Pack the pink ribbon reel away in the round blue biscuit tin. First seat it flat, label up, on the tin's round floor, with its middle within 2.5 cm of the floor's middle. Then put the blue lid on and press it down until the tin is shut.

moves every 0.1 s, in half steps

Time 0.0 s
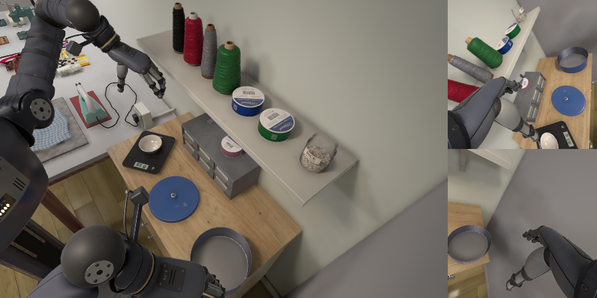C551 R493634274500600500599500488096t515488623i521606624m504606625r487607622l472604602e420621222 L448619398500600500401500512096t515512623i521394624m504394625r487393622l472396602e372595458

hold
L497508500502502499500
L496524501502506499500
L494544505504510499500
L493564508508514497500
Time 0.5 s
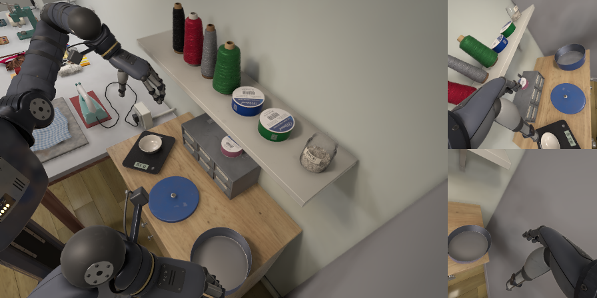C551 R493634274500600500599500488096t515488623i521606624m504606625r487607622l472604602e420621222 L448625398501600502401501516096t515512623i521394624m504394625r487393622l472396602e373600461

L495574506509516496500
L501574504509516496500
L504570502509516496500
L510576500509518496500e569660498
L521588502511522494500e566680481
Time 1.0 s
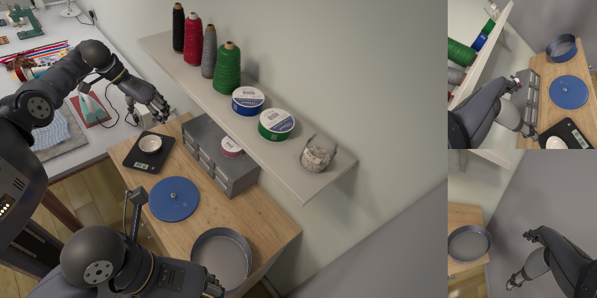C551 R493634274500600500599500488096t515488623i521606624m504606625r487607622l472604602e420621222 L449648400507599510406504534096t515512623i521394624m504394625r487393622l472396602e385633465

L534596505512524493500
L546590501514524492500
L557582499513522490500
L568572497510522490500
R499500498 L579562495508522491500
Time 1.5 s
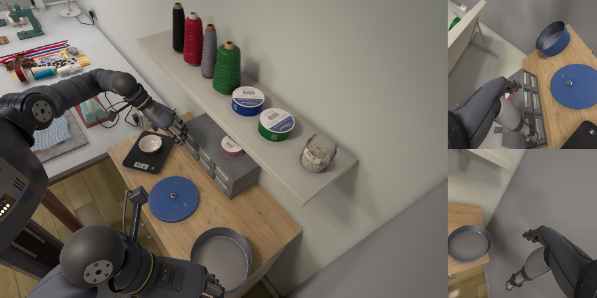C551 R493634274500600500599500488096t515488623i521606624m504606625r487607622l472604602e420621222 L465670400518597518416505554096t515512623i521394624m504394625r487393622l472396602e389658460

L589552495508520491500e534528479
L595544496506516491500e546540468
L598536494506516491500e552538463
L597530492506516491500e556536458
L598526494504514492500
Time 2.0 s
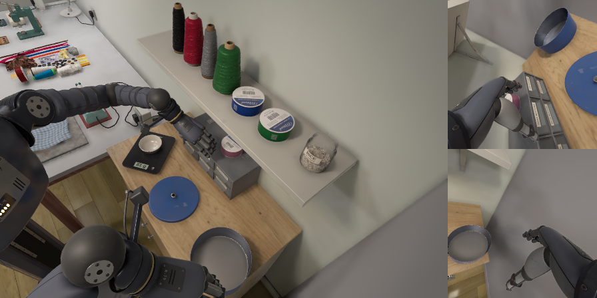C551 R493634274500600500599500488096t515488623i521606624m504606625r487607622l472604602e420621222 L491682398528594520426507567096t515512623i521394624m504394625r487393622l472396602e401668451

L594522494504512492500
L585518496504510492500
L565514496502508493500
L543508497501506494500
L526502501
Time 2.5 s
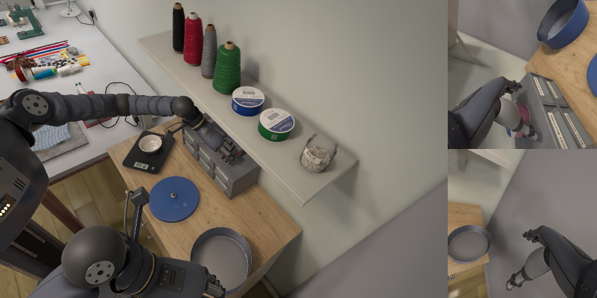C551 R493635274500600500599500488096t515488623i521606624m504606625r487607622l472604602e420621222 L509686397534592521432508573096t515512623i521394624m504394625r487393622l472396602e413672441

hold
hold
hold
L501500502
L510502510498502501500
L519506518497502502500
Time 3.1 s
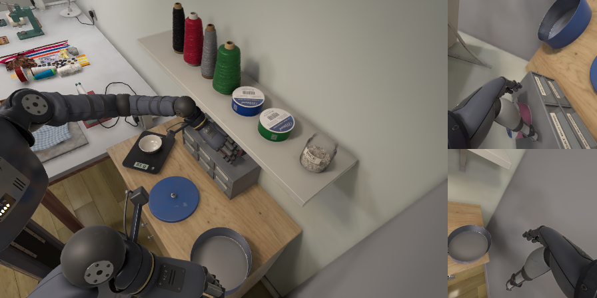C551 R493634274500600500599500488096t515488623i521606624m504606625r487607622l472604602e420621222 L511687398534592520433509574096t515512623i521394624m504394625r487393622l472396602e414672441

L529510528495500504500
L537514535494500505500
L538512534495502506500
L532512529496502505500
L524508522497500502500
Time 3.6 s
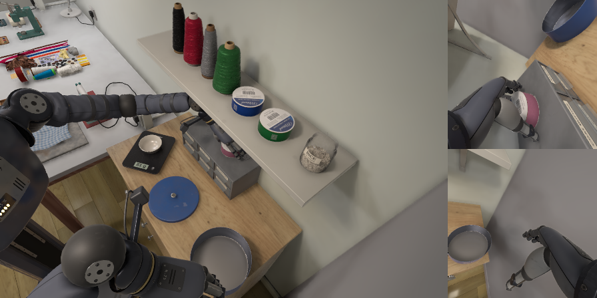C551 R493634274500600500599500488096t515488623i521606624m504606625r487607622l472604602e420621222 L519690405530594516433509574096t515512623i521394624m504394625r487393622l472396602e419670438

L516506515
L507502510
L502500503500500500500
hold
hold
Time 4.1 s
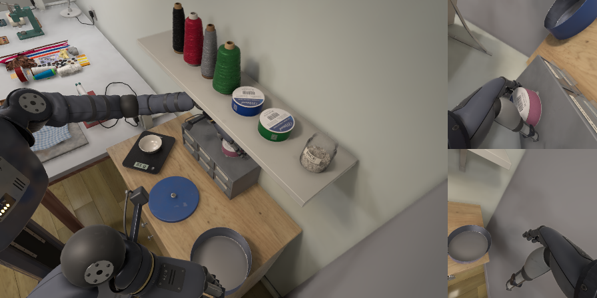C551 R493634274500600500599500488096t515488623i521606624m504606625r487607622l472604602e420621222 L522691408529595514433509574096t515512623i521394624m504394625r487393622l472396602e420669437

Lt500496501i500504501m500504500r500504500l500503502
Lm500505500r500505500
Lt500496501i500506501m500505500r500505500l500503502
Lt500493500i500506500m500505500r500505500l500504502
Li500505500m500505500r500505500
Lt499500500i500498500m500505500r500505500l500503501
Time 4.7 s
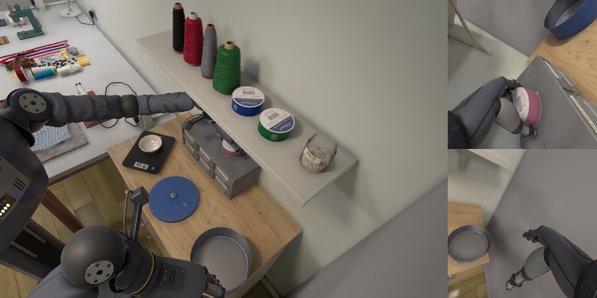C551 R493634274500600500599500488096t515488623i521606624m504606625r487607622l472604602e420621222 L522691408529595515433509574089t515505624i521403625m504401625r488401622l472401605e420669437

Lt500502500i500497500m500505500r500505500
Lm500505500r500505500
Lt500497501i500501500m500499500r500503500l500503502
Lt500490502i500504501m500501500
Lt500485502i500506501m500502500
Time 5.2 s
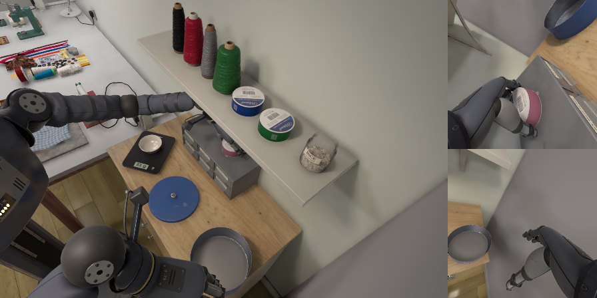C551 R493634274500600500599500488096t515488623i521606624m504606625r487607622l472604602e420621222 L522691408529595515433509574088t515505625i521401626m504404625r488407622l472405607e420669437

Lt500484501i500507501m500505500r500503500
L499498498t500486501m500506500
L494488495m500507500r500504500
L486476488502500499500
L471476475503500498500m500506500
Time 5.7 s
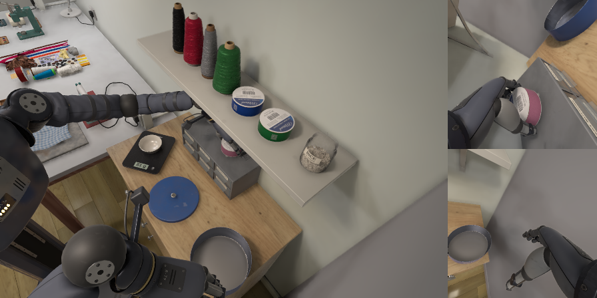C551 R493635274500600500599500488096t515488623i521606624m504606625r487607622l472604602e420621222 L521689407529595515433509574084t515503625i521404626m504404625r487408621l472406607e420669437

L457482460502498496500
L445486447502498496500
L437490437503498498500
L441498425502496499500
L450506417500494500500
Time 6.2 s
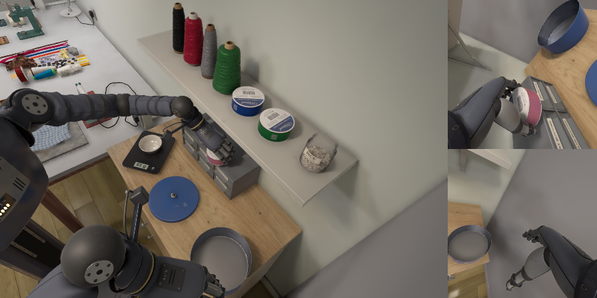C551 R493634274500600500599500488096t515488623i521606624m504606625r487607622l472604602e420621222 L507685394532593518432509573084t515503625i521404626m504404625r487408621l472406607e414672440

L462516411500490503500
L473522405500488503500
L485522401498488501500
L494520399498488501500
L504518396498490501500
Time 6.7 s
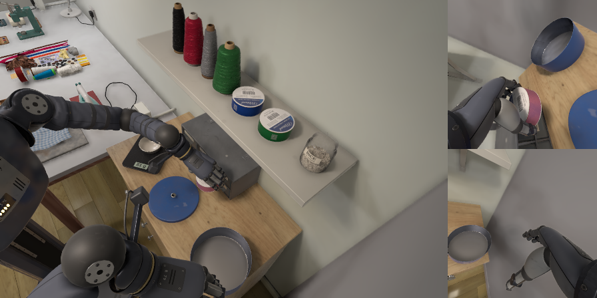C551 R493634274500600500599500488096t515488623i521606624m504606625r487607622l472604602e420621222 L499691366528594520424509564084t515503625i521404626m504404625r487408621l472406607e420681426

L513516398498492501500
L520514400498494501500
L525512401498494501500t498486501
L526510402500494500500
L526510402499494498500
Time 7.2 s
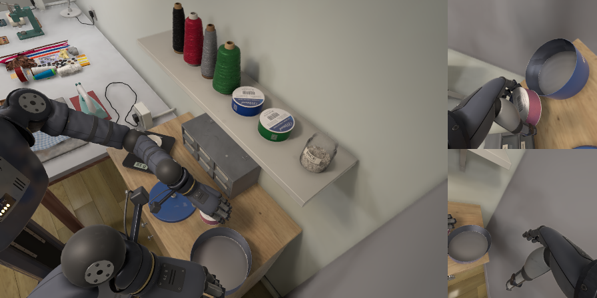C551 R493634274500600500599500488096t515488623i521606624m504606625r487607622l472604602e420621222 L504694340525594521420508559084t515503625i521404626m504404625r487408621l472406607e431683401

L525510401497494500500
L525510404498494501500
L524510412499494498500
L519508426499494498500
L515506446
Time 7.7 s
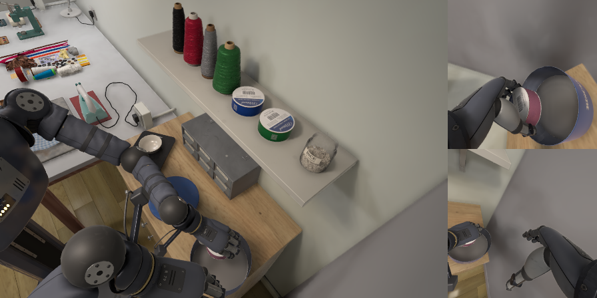C551 R493635274500600500599500488096t515488623i521606624m504606625r487607622l472604602e420621222 L510697314524595522416508554084t514503624i521404626m504404625r487408621l472406607e436679378

L509504466
L504504485
hold
hold
hold
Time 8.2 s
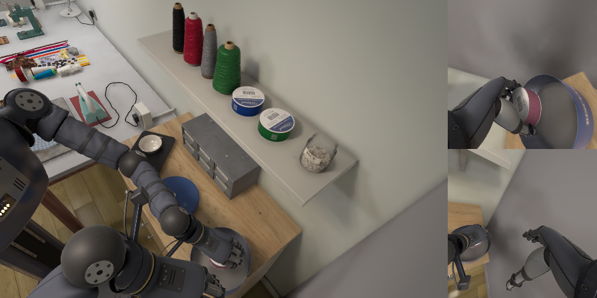C551 R493634274500600500599500488096t515488623i521606624m504606625r487607622l472604602e420621222 L512698308524595522416509553084t514503624i521404626m504404625r487408621l472406607e437678373

L498512501
L498526501t500486501i499505501
L498546501
L497560500
L497570500
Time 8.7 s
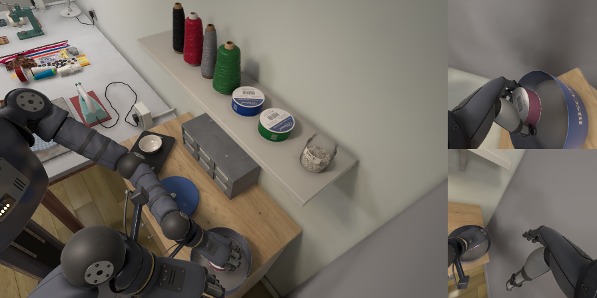C551 R493634274500600500599500488096t515488623i521606624m504606625r487607622l472604602e420621222 L512708308524595522416509553084t514503624i521404626m504404625r487408621l472406607e434681374

L497572500
L497564500
L497550500
L500536500
L500524500
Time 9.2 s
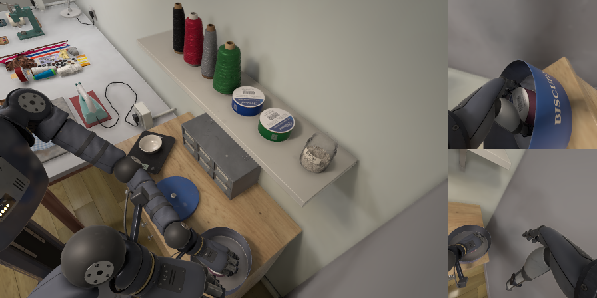C551 R493634274500600500599500488096t515488623i521606624m504606625r487607622l472604602e420621222 L511723308524595522416509553084t514503624i521404626m504404625r487408621l472406607e430686373

L499510498
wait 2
L500500500t500490501i500503500m501504500r501502500
L500502500t500497500i500501500m500501500r500501500
Lt500501500i500499500m500499500r500499500l500499500
Lt500502500i500497500m500498500r500498500l500498499
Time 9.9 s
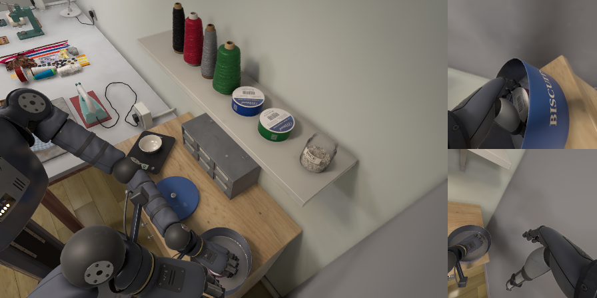C551 R493634274500600500599500488096t515488623i521606624m504606625r487607622l472604602e420621222 L512725308524595522416509554086t514504624i521403626m504404625r487407621l472406607e430686373

Lt500503500i500499501m500497500r500496500l500497499
L500498503t500503500i500497500m500495500r500495500l500495498
L500488503t501507499i500494499m500492500r500487500l500490495
L500478500t501507498i500493498m500493500
L500466500t501504499r500494500
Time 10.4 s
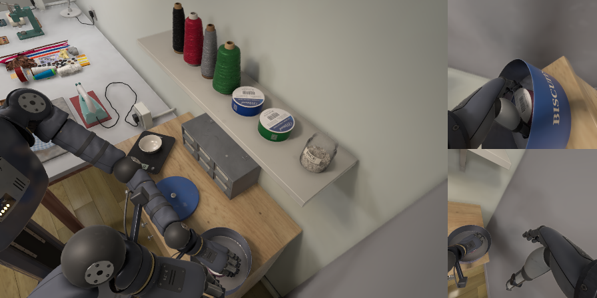C551 R493634274500600500599500488096t515488623i521606624m504606625r487607622l472604602e420621222 L512723308524595522416509553096t515513623i521395625m504395625r487394622l472397603e430686373

L500456500t501500500i500499500r500499500e514486505
L500446500t500498501e516480505
L500438500
L501436502
L500440500
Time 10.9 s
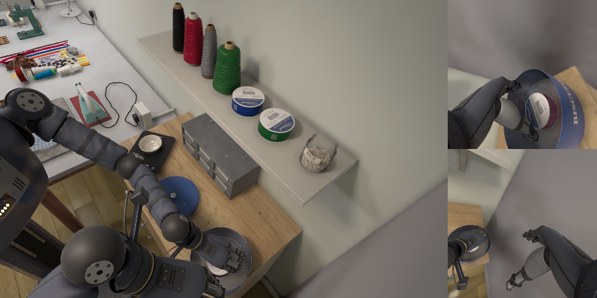C551 R493634274500600500599500488096t515488623i521606624m504606625r487607622l472604602e420621222 L512708308524595522416509553096t515512623i521394624m504394625r487393622l472396602e434681374

L500454500
L500470500
L500484500
hold
hold
hold
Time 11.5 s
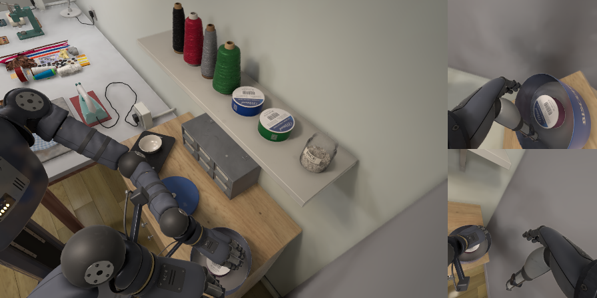C551 R493634274500600500599500488096t515488623i521606624m504606625r487607622l472604602e420621222 L512700308524595522416509554096t515512623i521394624m504394625r487393622l472396602e436679374

Le514484515
Le525468529
Le529460531
Le527458529
Le526456525
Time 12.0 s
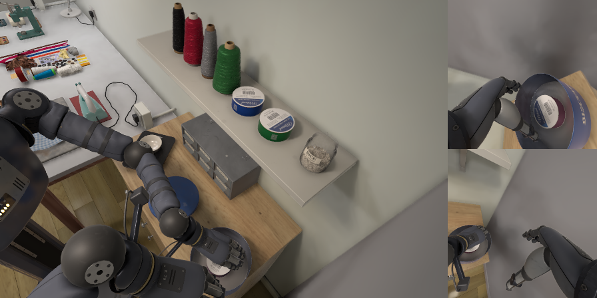C551 R493635274500600500599500488096t515488623i521606624m504606625r487607622l472604602e420621222 L512701308524595522416509553096t515512623i521394624m504394625r487393622l472396602e441671380

Le524454522
Le518462514
hold
hold
hold
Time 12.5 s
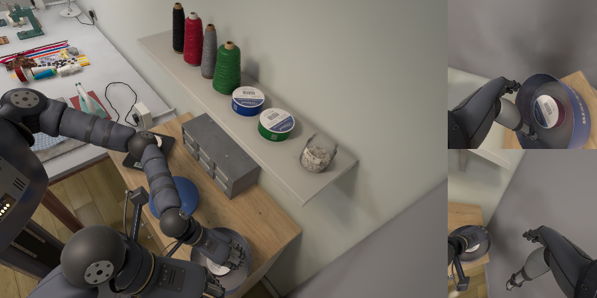C551 R493634274500600500599500488096t515488623i521606624m504606625r487607622l472604602e420621222 L512700308524595522416509553096t515512623i521394624m504394625r487393622l472396602e445663383

L488500511498498501500t500490501i500512501m500508500r500509500l500506503
L477500522497498502500t500487501i500515501m500512500r500512500l500509505
L461498537495498504500t500486501i500513500m500512500r500512500
L447496550496496505500i500511500m500512500r500512500l500506503
L439498561495496506500i500512500m500512500r500512500l501508503
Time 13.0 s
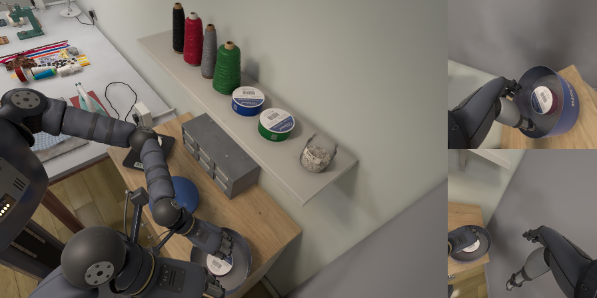C551 R493634274500600500599500488096t515488623i521606624m504606625r487607622l472604602e420621222 L503700315521596520415508551071t515496626i521412625m504408625r487408622l472405607e443667393

L432502569493496508500t500498498i500512500m500512500r500512500l501510502e476514584
L430506573492494509500t500492499i500512500m500512500r500512500l500511501e469512589
L432506576492494509500t500489500i500505500m500512500r500512500l500511500
L436510578492494509500t500489500i500505500m500505500r500505500l500510500
L440516580490494510500t500489500m500505500r500504500l500505500
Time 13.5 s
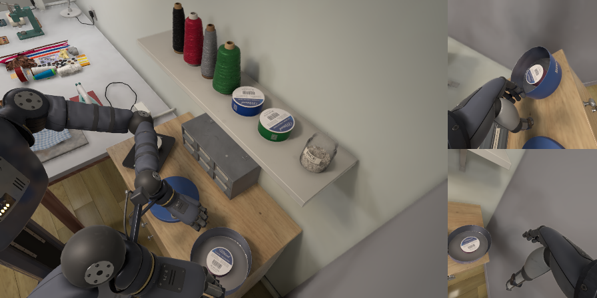C551 R493634274500600500599500488096t515488623i521606624m504606625r487607622l472604602e420621222 L485702335514598513412506547044t515485624i521427625m504426625r487426622l473422609e434671417

L444520582490494510500t500498500i500504500m500501500l500504500
L447524585490494510500t500499500i500501500m500502500
L452528586489492508500t500499500i500501500
L457530585489492508500t500492499i500503499m500502499e430472586
L464528575490494507500t500498500i501500500m500501500
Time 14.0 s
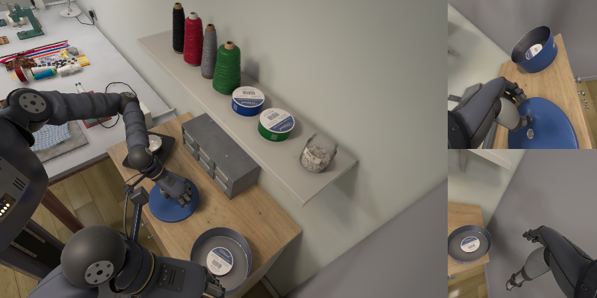C551 R493634274500600500599500488096t515488623i521606624m504606625r487607622l472604602e420621222 L471709358505600503409504540035t515479624i521430625m504428625r487428622l473426609e415668442

L473526563490494507500t500494499i500502500m500502500
L482520546494496505500t500501500i500497500m500500501
L489514531498498504500i500498500
L496506515m500499500
L501502504498500501500
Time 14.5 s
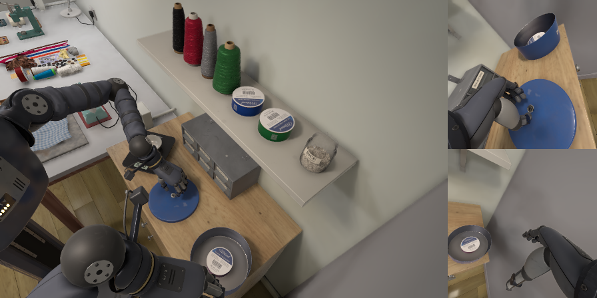C551 R493634274500600500599500488096t515488623i521606624m504606625r487607622l472604602e420621222 L466713369501600498407502537034t515477624i521429625m504429626r487428622l473426609e405662452

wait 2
L499500498
hold
L499502498
L500512500
L500522500
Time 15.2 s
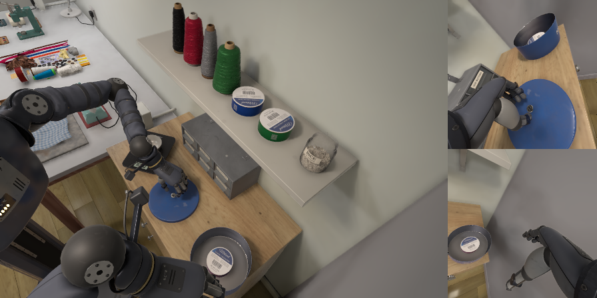C551 R493634274500600500599500488096t515488623i521606624m504606625r487607622l472604602e420621222 L466715369501600497407502537034t515478624i521429625m504429625r487428622l473426609e405663452

L499530498
L499532498
L500528500502500499500
L500520500
L500512500
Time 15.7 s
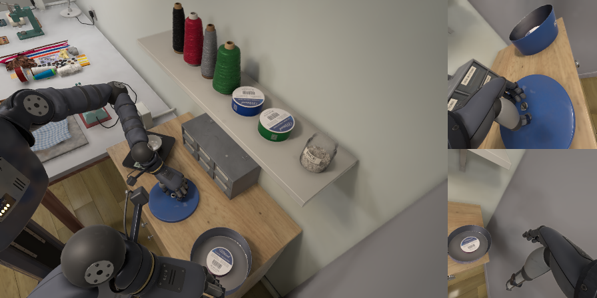C551 R493634274500600500599500488096t515488623i521606624m504606625r487607622l472604602e420621222 L466722369501600498407502537034t515478624i521429625m504429625r487428622l473426609e404666450

hold
hold
Lt500500501
Lt500497501i500503500m500504500r500504500l500504500
Lt500496500i500504500m500505500r500505500l500505500
L498504501t500494500i500504500m500505500r500505500
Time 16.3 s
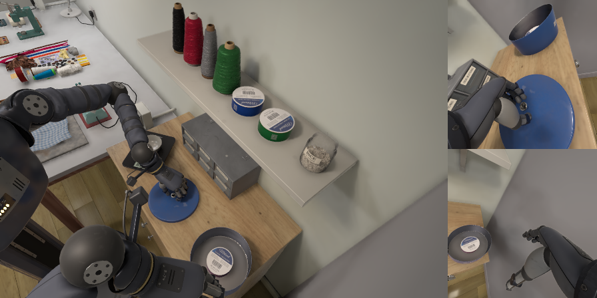C551 R493634274500600500599500488096t515488623i521606624m504606625r487607622l472604602e420621222 L466722369501600498407502537030t515477625i521432625m504433625r487432622l472430609e404666450

Lt500494500i500504500m500505500r500505500l500505500
Lt500494500i500504500m500505500r500505500l500505500
Lt500493499i500504500m500505500r500505500l500505500
Lt501492499i500504500m500505500r500505500l500505500
Lt501491499i500505500m500506500r500505500l500505500
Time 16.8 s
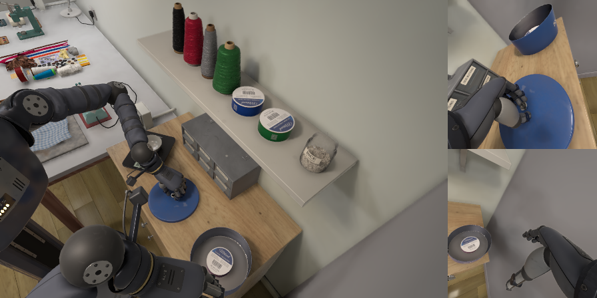C551 R493634274500600500599500488096t515488623i521606624m504606625r487607622l472604602e420621222 L466722369501600498407502537021t515474625i521438625m504439626r487440622l472438609e404666450

Li500505500m500500499r500505500l500506500
Lt500493499i500499500m500499499r500505500l500506500
Lt500492499r500506500l500506500
Lr500505500l500505500
Lt500492499
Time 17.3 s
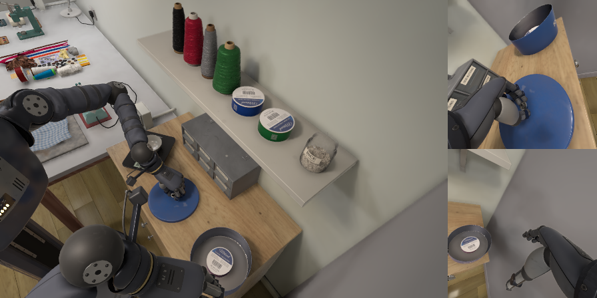C551 R492634274500600500599500488096t515488623i521606624m504606625r487607622l472604602e420621222 L466722369501600498407502537017t515469625i521437626m504438625r487448622l472447610e404666450

Lt500495499i500502500m500501500r500496500l501496500
Lt501488497i500506499m500503499
Lt502481494i499509497m500505498
L503502500t502479493i499509497m501506498
L503490500t502479493i499510497m501506498r500501500
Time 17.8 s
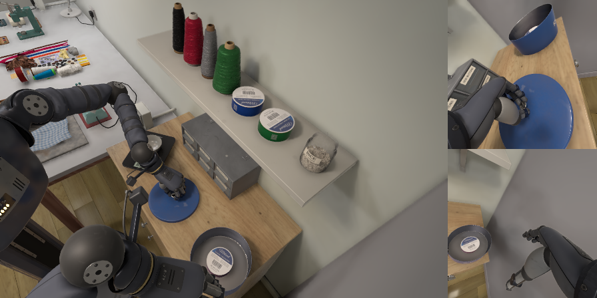C551 R493634274500600500599500488096t515488623i521606624m504606625r487607622l472604602e420621222 L466722369501600498407502537012t515466624i521439625m504438625r487443622l473442610e404666451

L503472498m501507497l500501500
L507450490t501487496i500508498m500506498
L516434478
L530432460t501486495i499509497
L543438445500502500500t501483494m500507497
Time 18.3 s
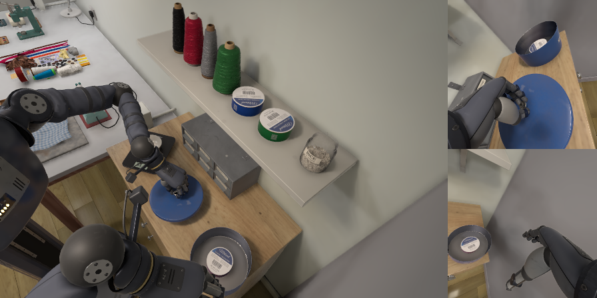C551 R493634274500600500599500488096t515488623i521606624m504606625r487607622l472604602e420621222 L471707363502600498407502537012t515466624i521439626m504439625r487445622l473443610e410665447

L551442434t502482493i499511496e573506440
L554444432500502500500
L553448430
L553454427500502500500i500510497
L556464425
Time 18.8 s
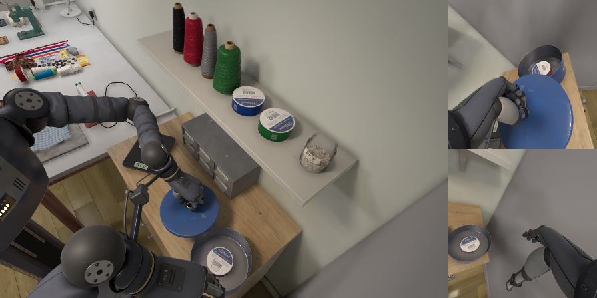C551 R493634274500600500599500488096t515488623i521606624m504606625r487607622l472604602e420621222 L486693343501600498408502539011t515466624i521439625m503439625r487445622l473443610e430666428

L559476423
L561488421500502497500
L561498421
L561508421499502498500
L559516423t500482494
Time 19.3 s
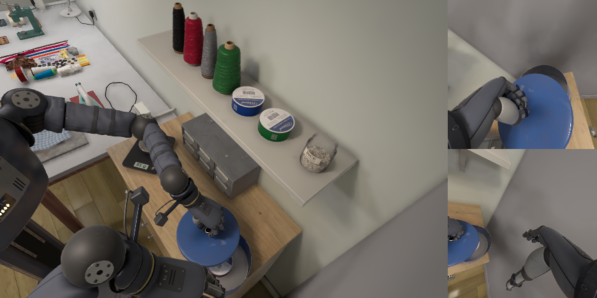C551 R493634274500600500599500488096t515488623i521606624m504606625r487607622l472604602e420621222 L502692321501600498409501541011t515465624i522439625m503439625r487445622l473443610e442664404

L553518430499502498500e521488424
L544518442e516486435
L534514459
L522510476
L510504490
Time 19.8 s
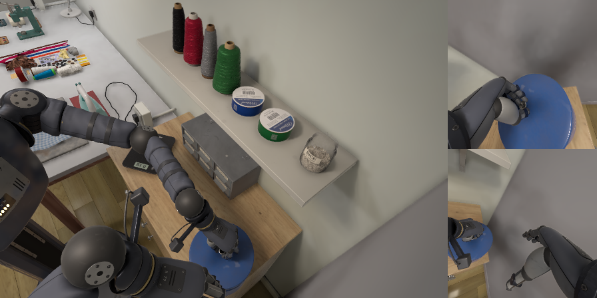C551 R493635274500600500599500488096t515488623i521606624m504606625r487607622l472604602e420621222 L512696309501600498409502542011t515466624i522440625m503439625r487445622l473443610e446661388

hold
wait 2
L500500500
hold
L500500500
L500508500500500503500
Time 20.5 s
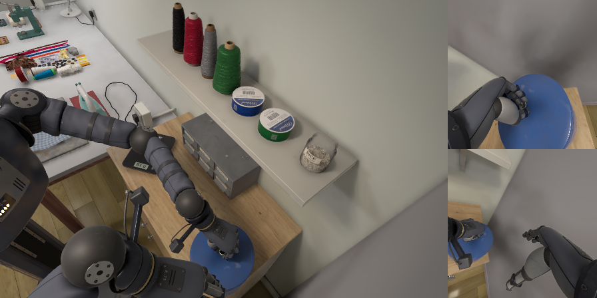C551 R493634274500600500599500488096t515488623i521606624m504606625r487607622l472604602e420621222 L512696308501600498409502542011t515466624i522440625m503439625r487445622l473443610e446661387

L500518500499500506500
L502520499499500506500
L502520499
L500518500
L498516501
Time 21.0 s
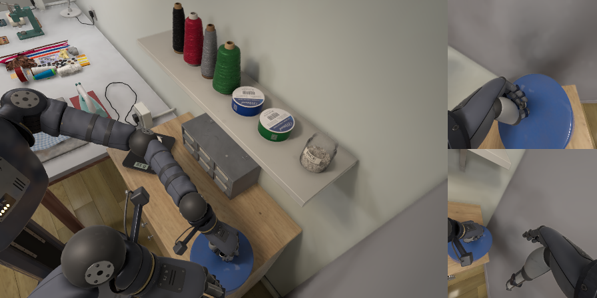C551 R493635274500600500599500488096t515488623i521606624m504606625r487607622l472604602e420621222 L512701308498600497409499542012t515466624i522439626m503439625r487445622l473443610e445663386

L498516501
L498518501
hold
L503502500
hold
hold
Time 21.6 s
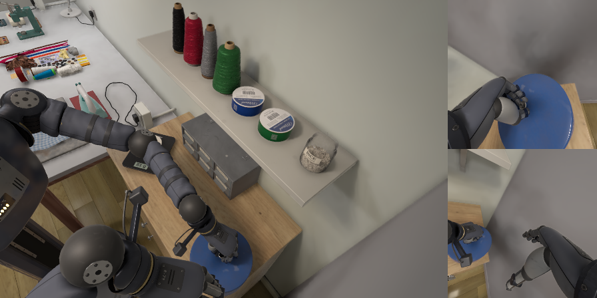C551 R493634274500600500599500488096t515488623i521606624m504606625r487607622l472604602e420621222 L512704308498600497409499542011t515466624i522440625m503439625r487445622l473443610e445665386

L503508500
L503514500
L501520502
L503524500
L503526500
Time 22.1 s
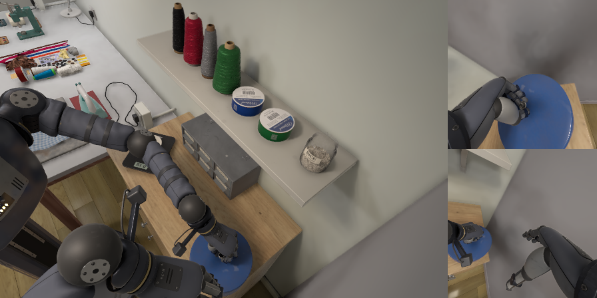C551 R492634275500600500599500488096t515488623i521606624m504606625r487607622l472604602e420621222 L512704308498600497409500542011t514466624i522440625m503440625r487445622l473443610e444665385

L503528500t502480493m501505498
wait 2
L503522500t501490497i499505498m500503499
L503516500t499500500i500501500m499500500
L503512500t500502500i500499500m500499500r500498500l500498500
L501510502t500503500i500497500m500497500r500497500l500497500
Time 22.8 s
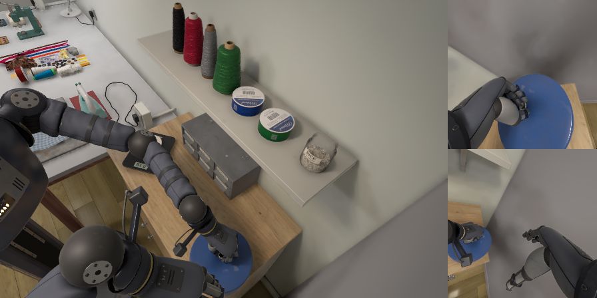C551 R493634274500600500599500488096t515488623i521606624m504606625r487607622l472604602e420621222 L512704308498600497409499542014t514468624i522440625m503439625r487444622l473442609e444665385

L501508502t500503500i500495500m500495500r500495500l500495500
L501506502t500508500i500491500m500491500r500488500l501492500
Lt501518500i500482500m501486500r500484500l498482500
Lt501519500i499482500m501485500l499485500
Lt501517499i499484499m501485500r500491500l500490499
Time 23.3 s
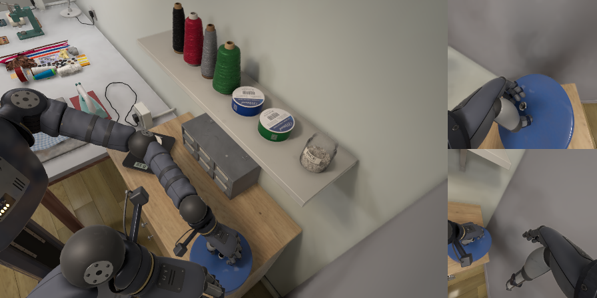C551 R493634274500600500599500488096t515488623i521606624m504606625r487607622l472604602e420621222 L512705308498600497409500542047t515485624i521423625m504424624r487426622l472424610e444665385

Lt500509499m501488500l501496499
L500502500t500498500i500494500m500492501
L500494500t499494501i500503501l500499500
L500482500498500501500i500507501m500497502
L500464500i500508501m500504501
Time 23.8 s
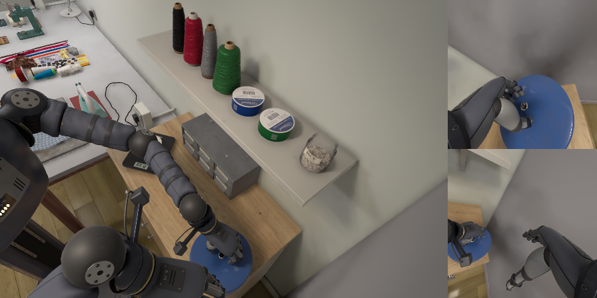C551 R493635274500600500599500488096t515488623i521606624m504606625r487607622l472604602e420621222 L512702308498600496409499542052t515484624i521421625m504415625r487423622l472421609e445664386

L496450501t500498500m500508500
L485448506t500499500m500508500
L471456515
L454464522e499494541
L442472526e496498548
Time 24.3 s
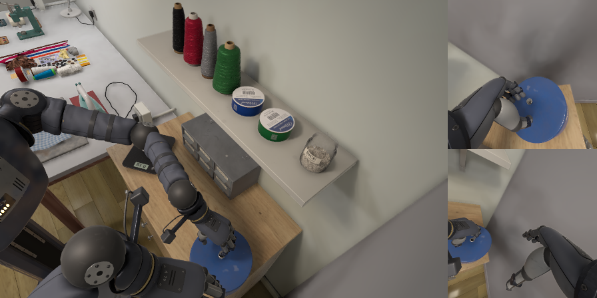C551 R493634274500600500599500488096t515488623i521606624m504606625r487607622l472604602e420621222 L504690312498600496409500542045t515483624i521424626m504423626r487423622l472421609e446661392

L441478527
L444480525
L459484519
L474492512
L486496505
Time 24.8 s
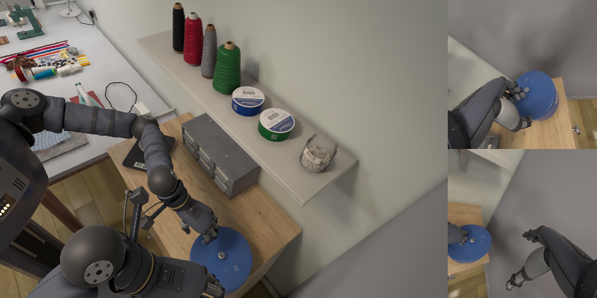C551 R493634274500600500599500488096t515488623i521606624m504606625r487607622l472604602e420621222 L493686317498600496409500542044t515483624i521424626m504423626r487423622l472421609e444662401

hold
hold
hold
hold
hold
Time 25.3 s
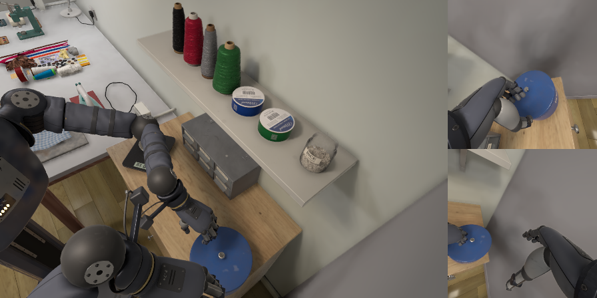C551 R493634274500600500599500488096t515488623i521606624m504606625r487607622l472604602e420621222 L493686317498600496409499542044t515483624i521424626m504423626r487423622l472421609e444662401

hold
hold
hold
hold
hold
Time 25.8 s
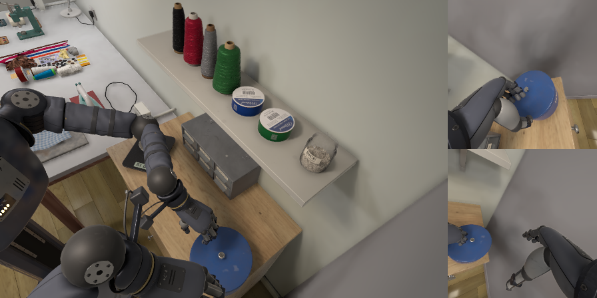C551 R493634274500600500599500488096t515488623i521606624m504606625r487607622l472604602e420621222 L493686317498600496409499542044t515483624i521424626m504423626r487423622l472421609e444662401

done
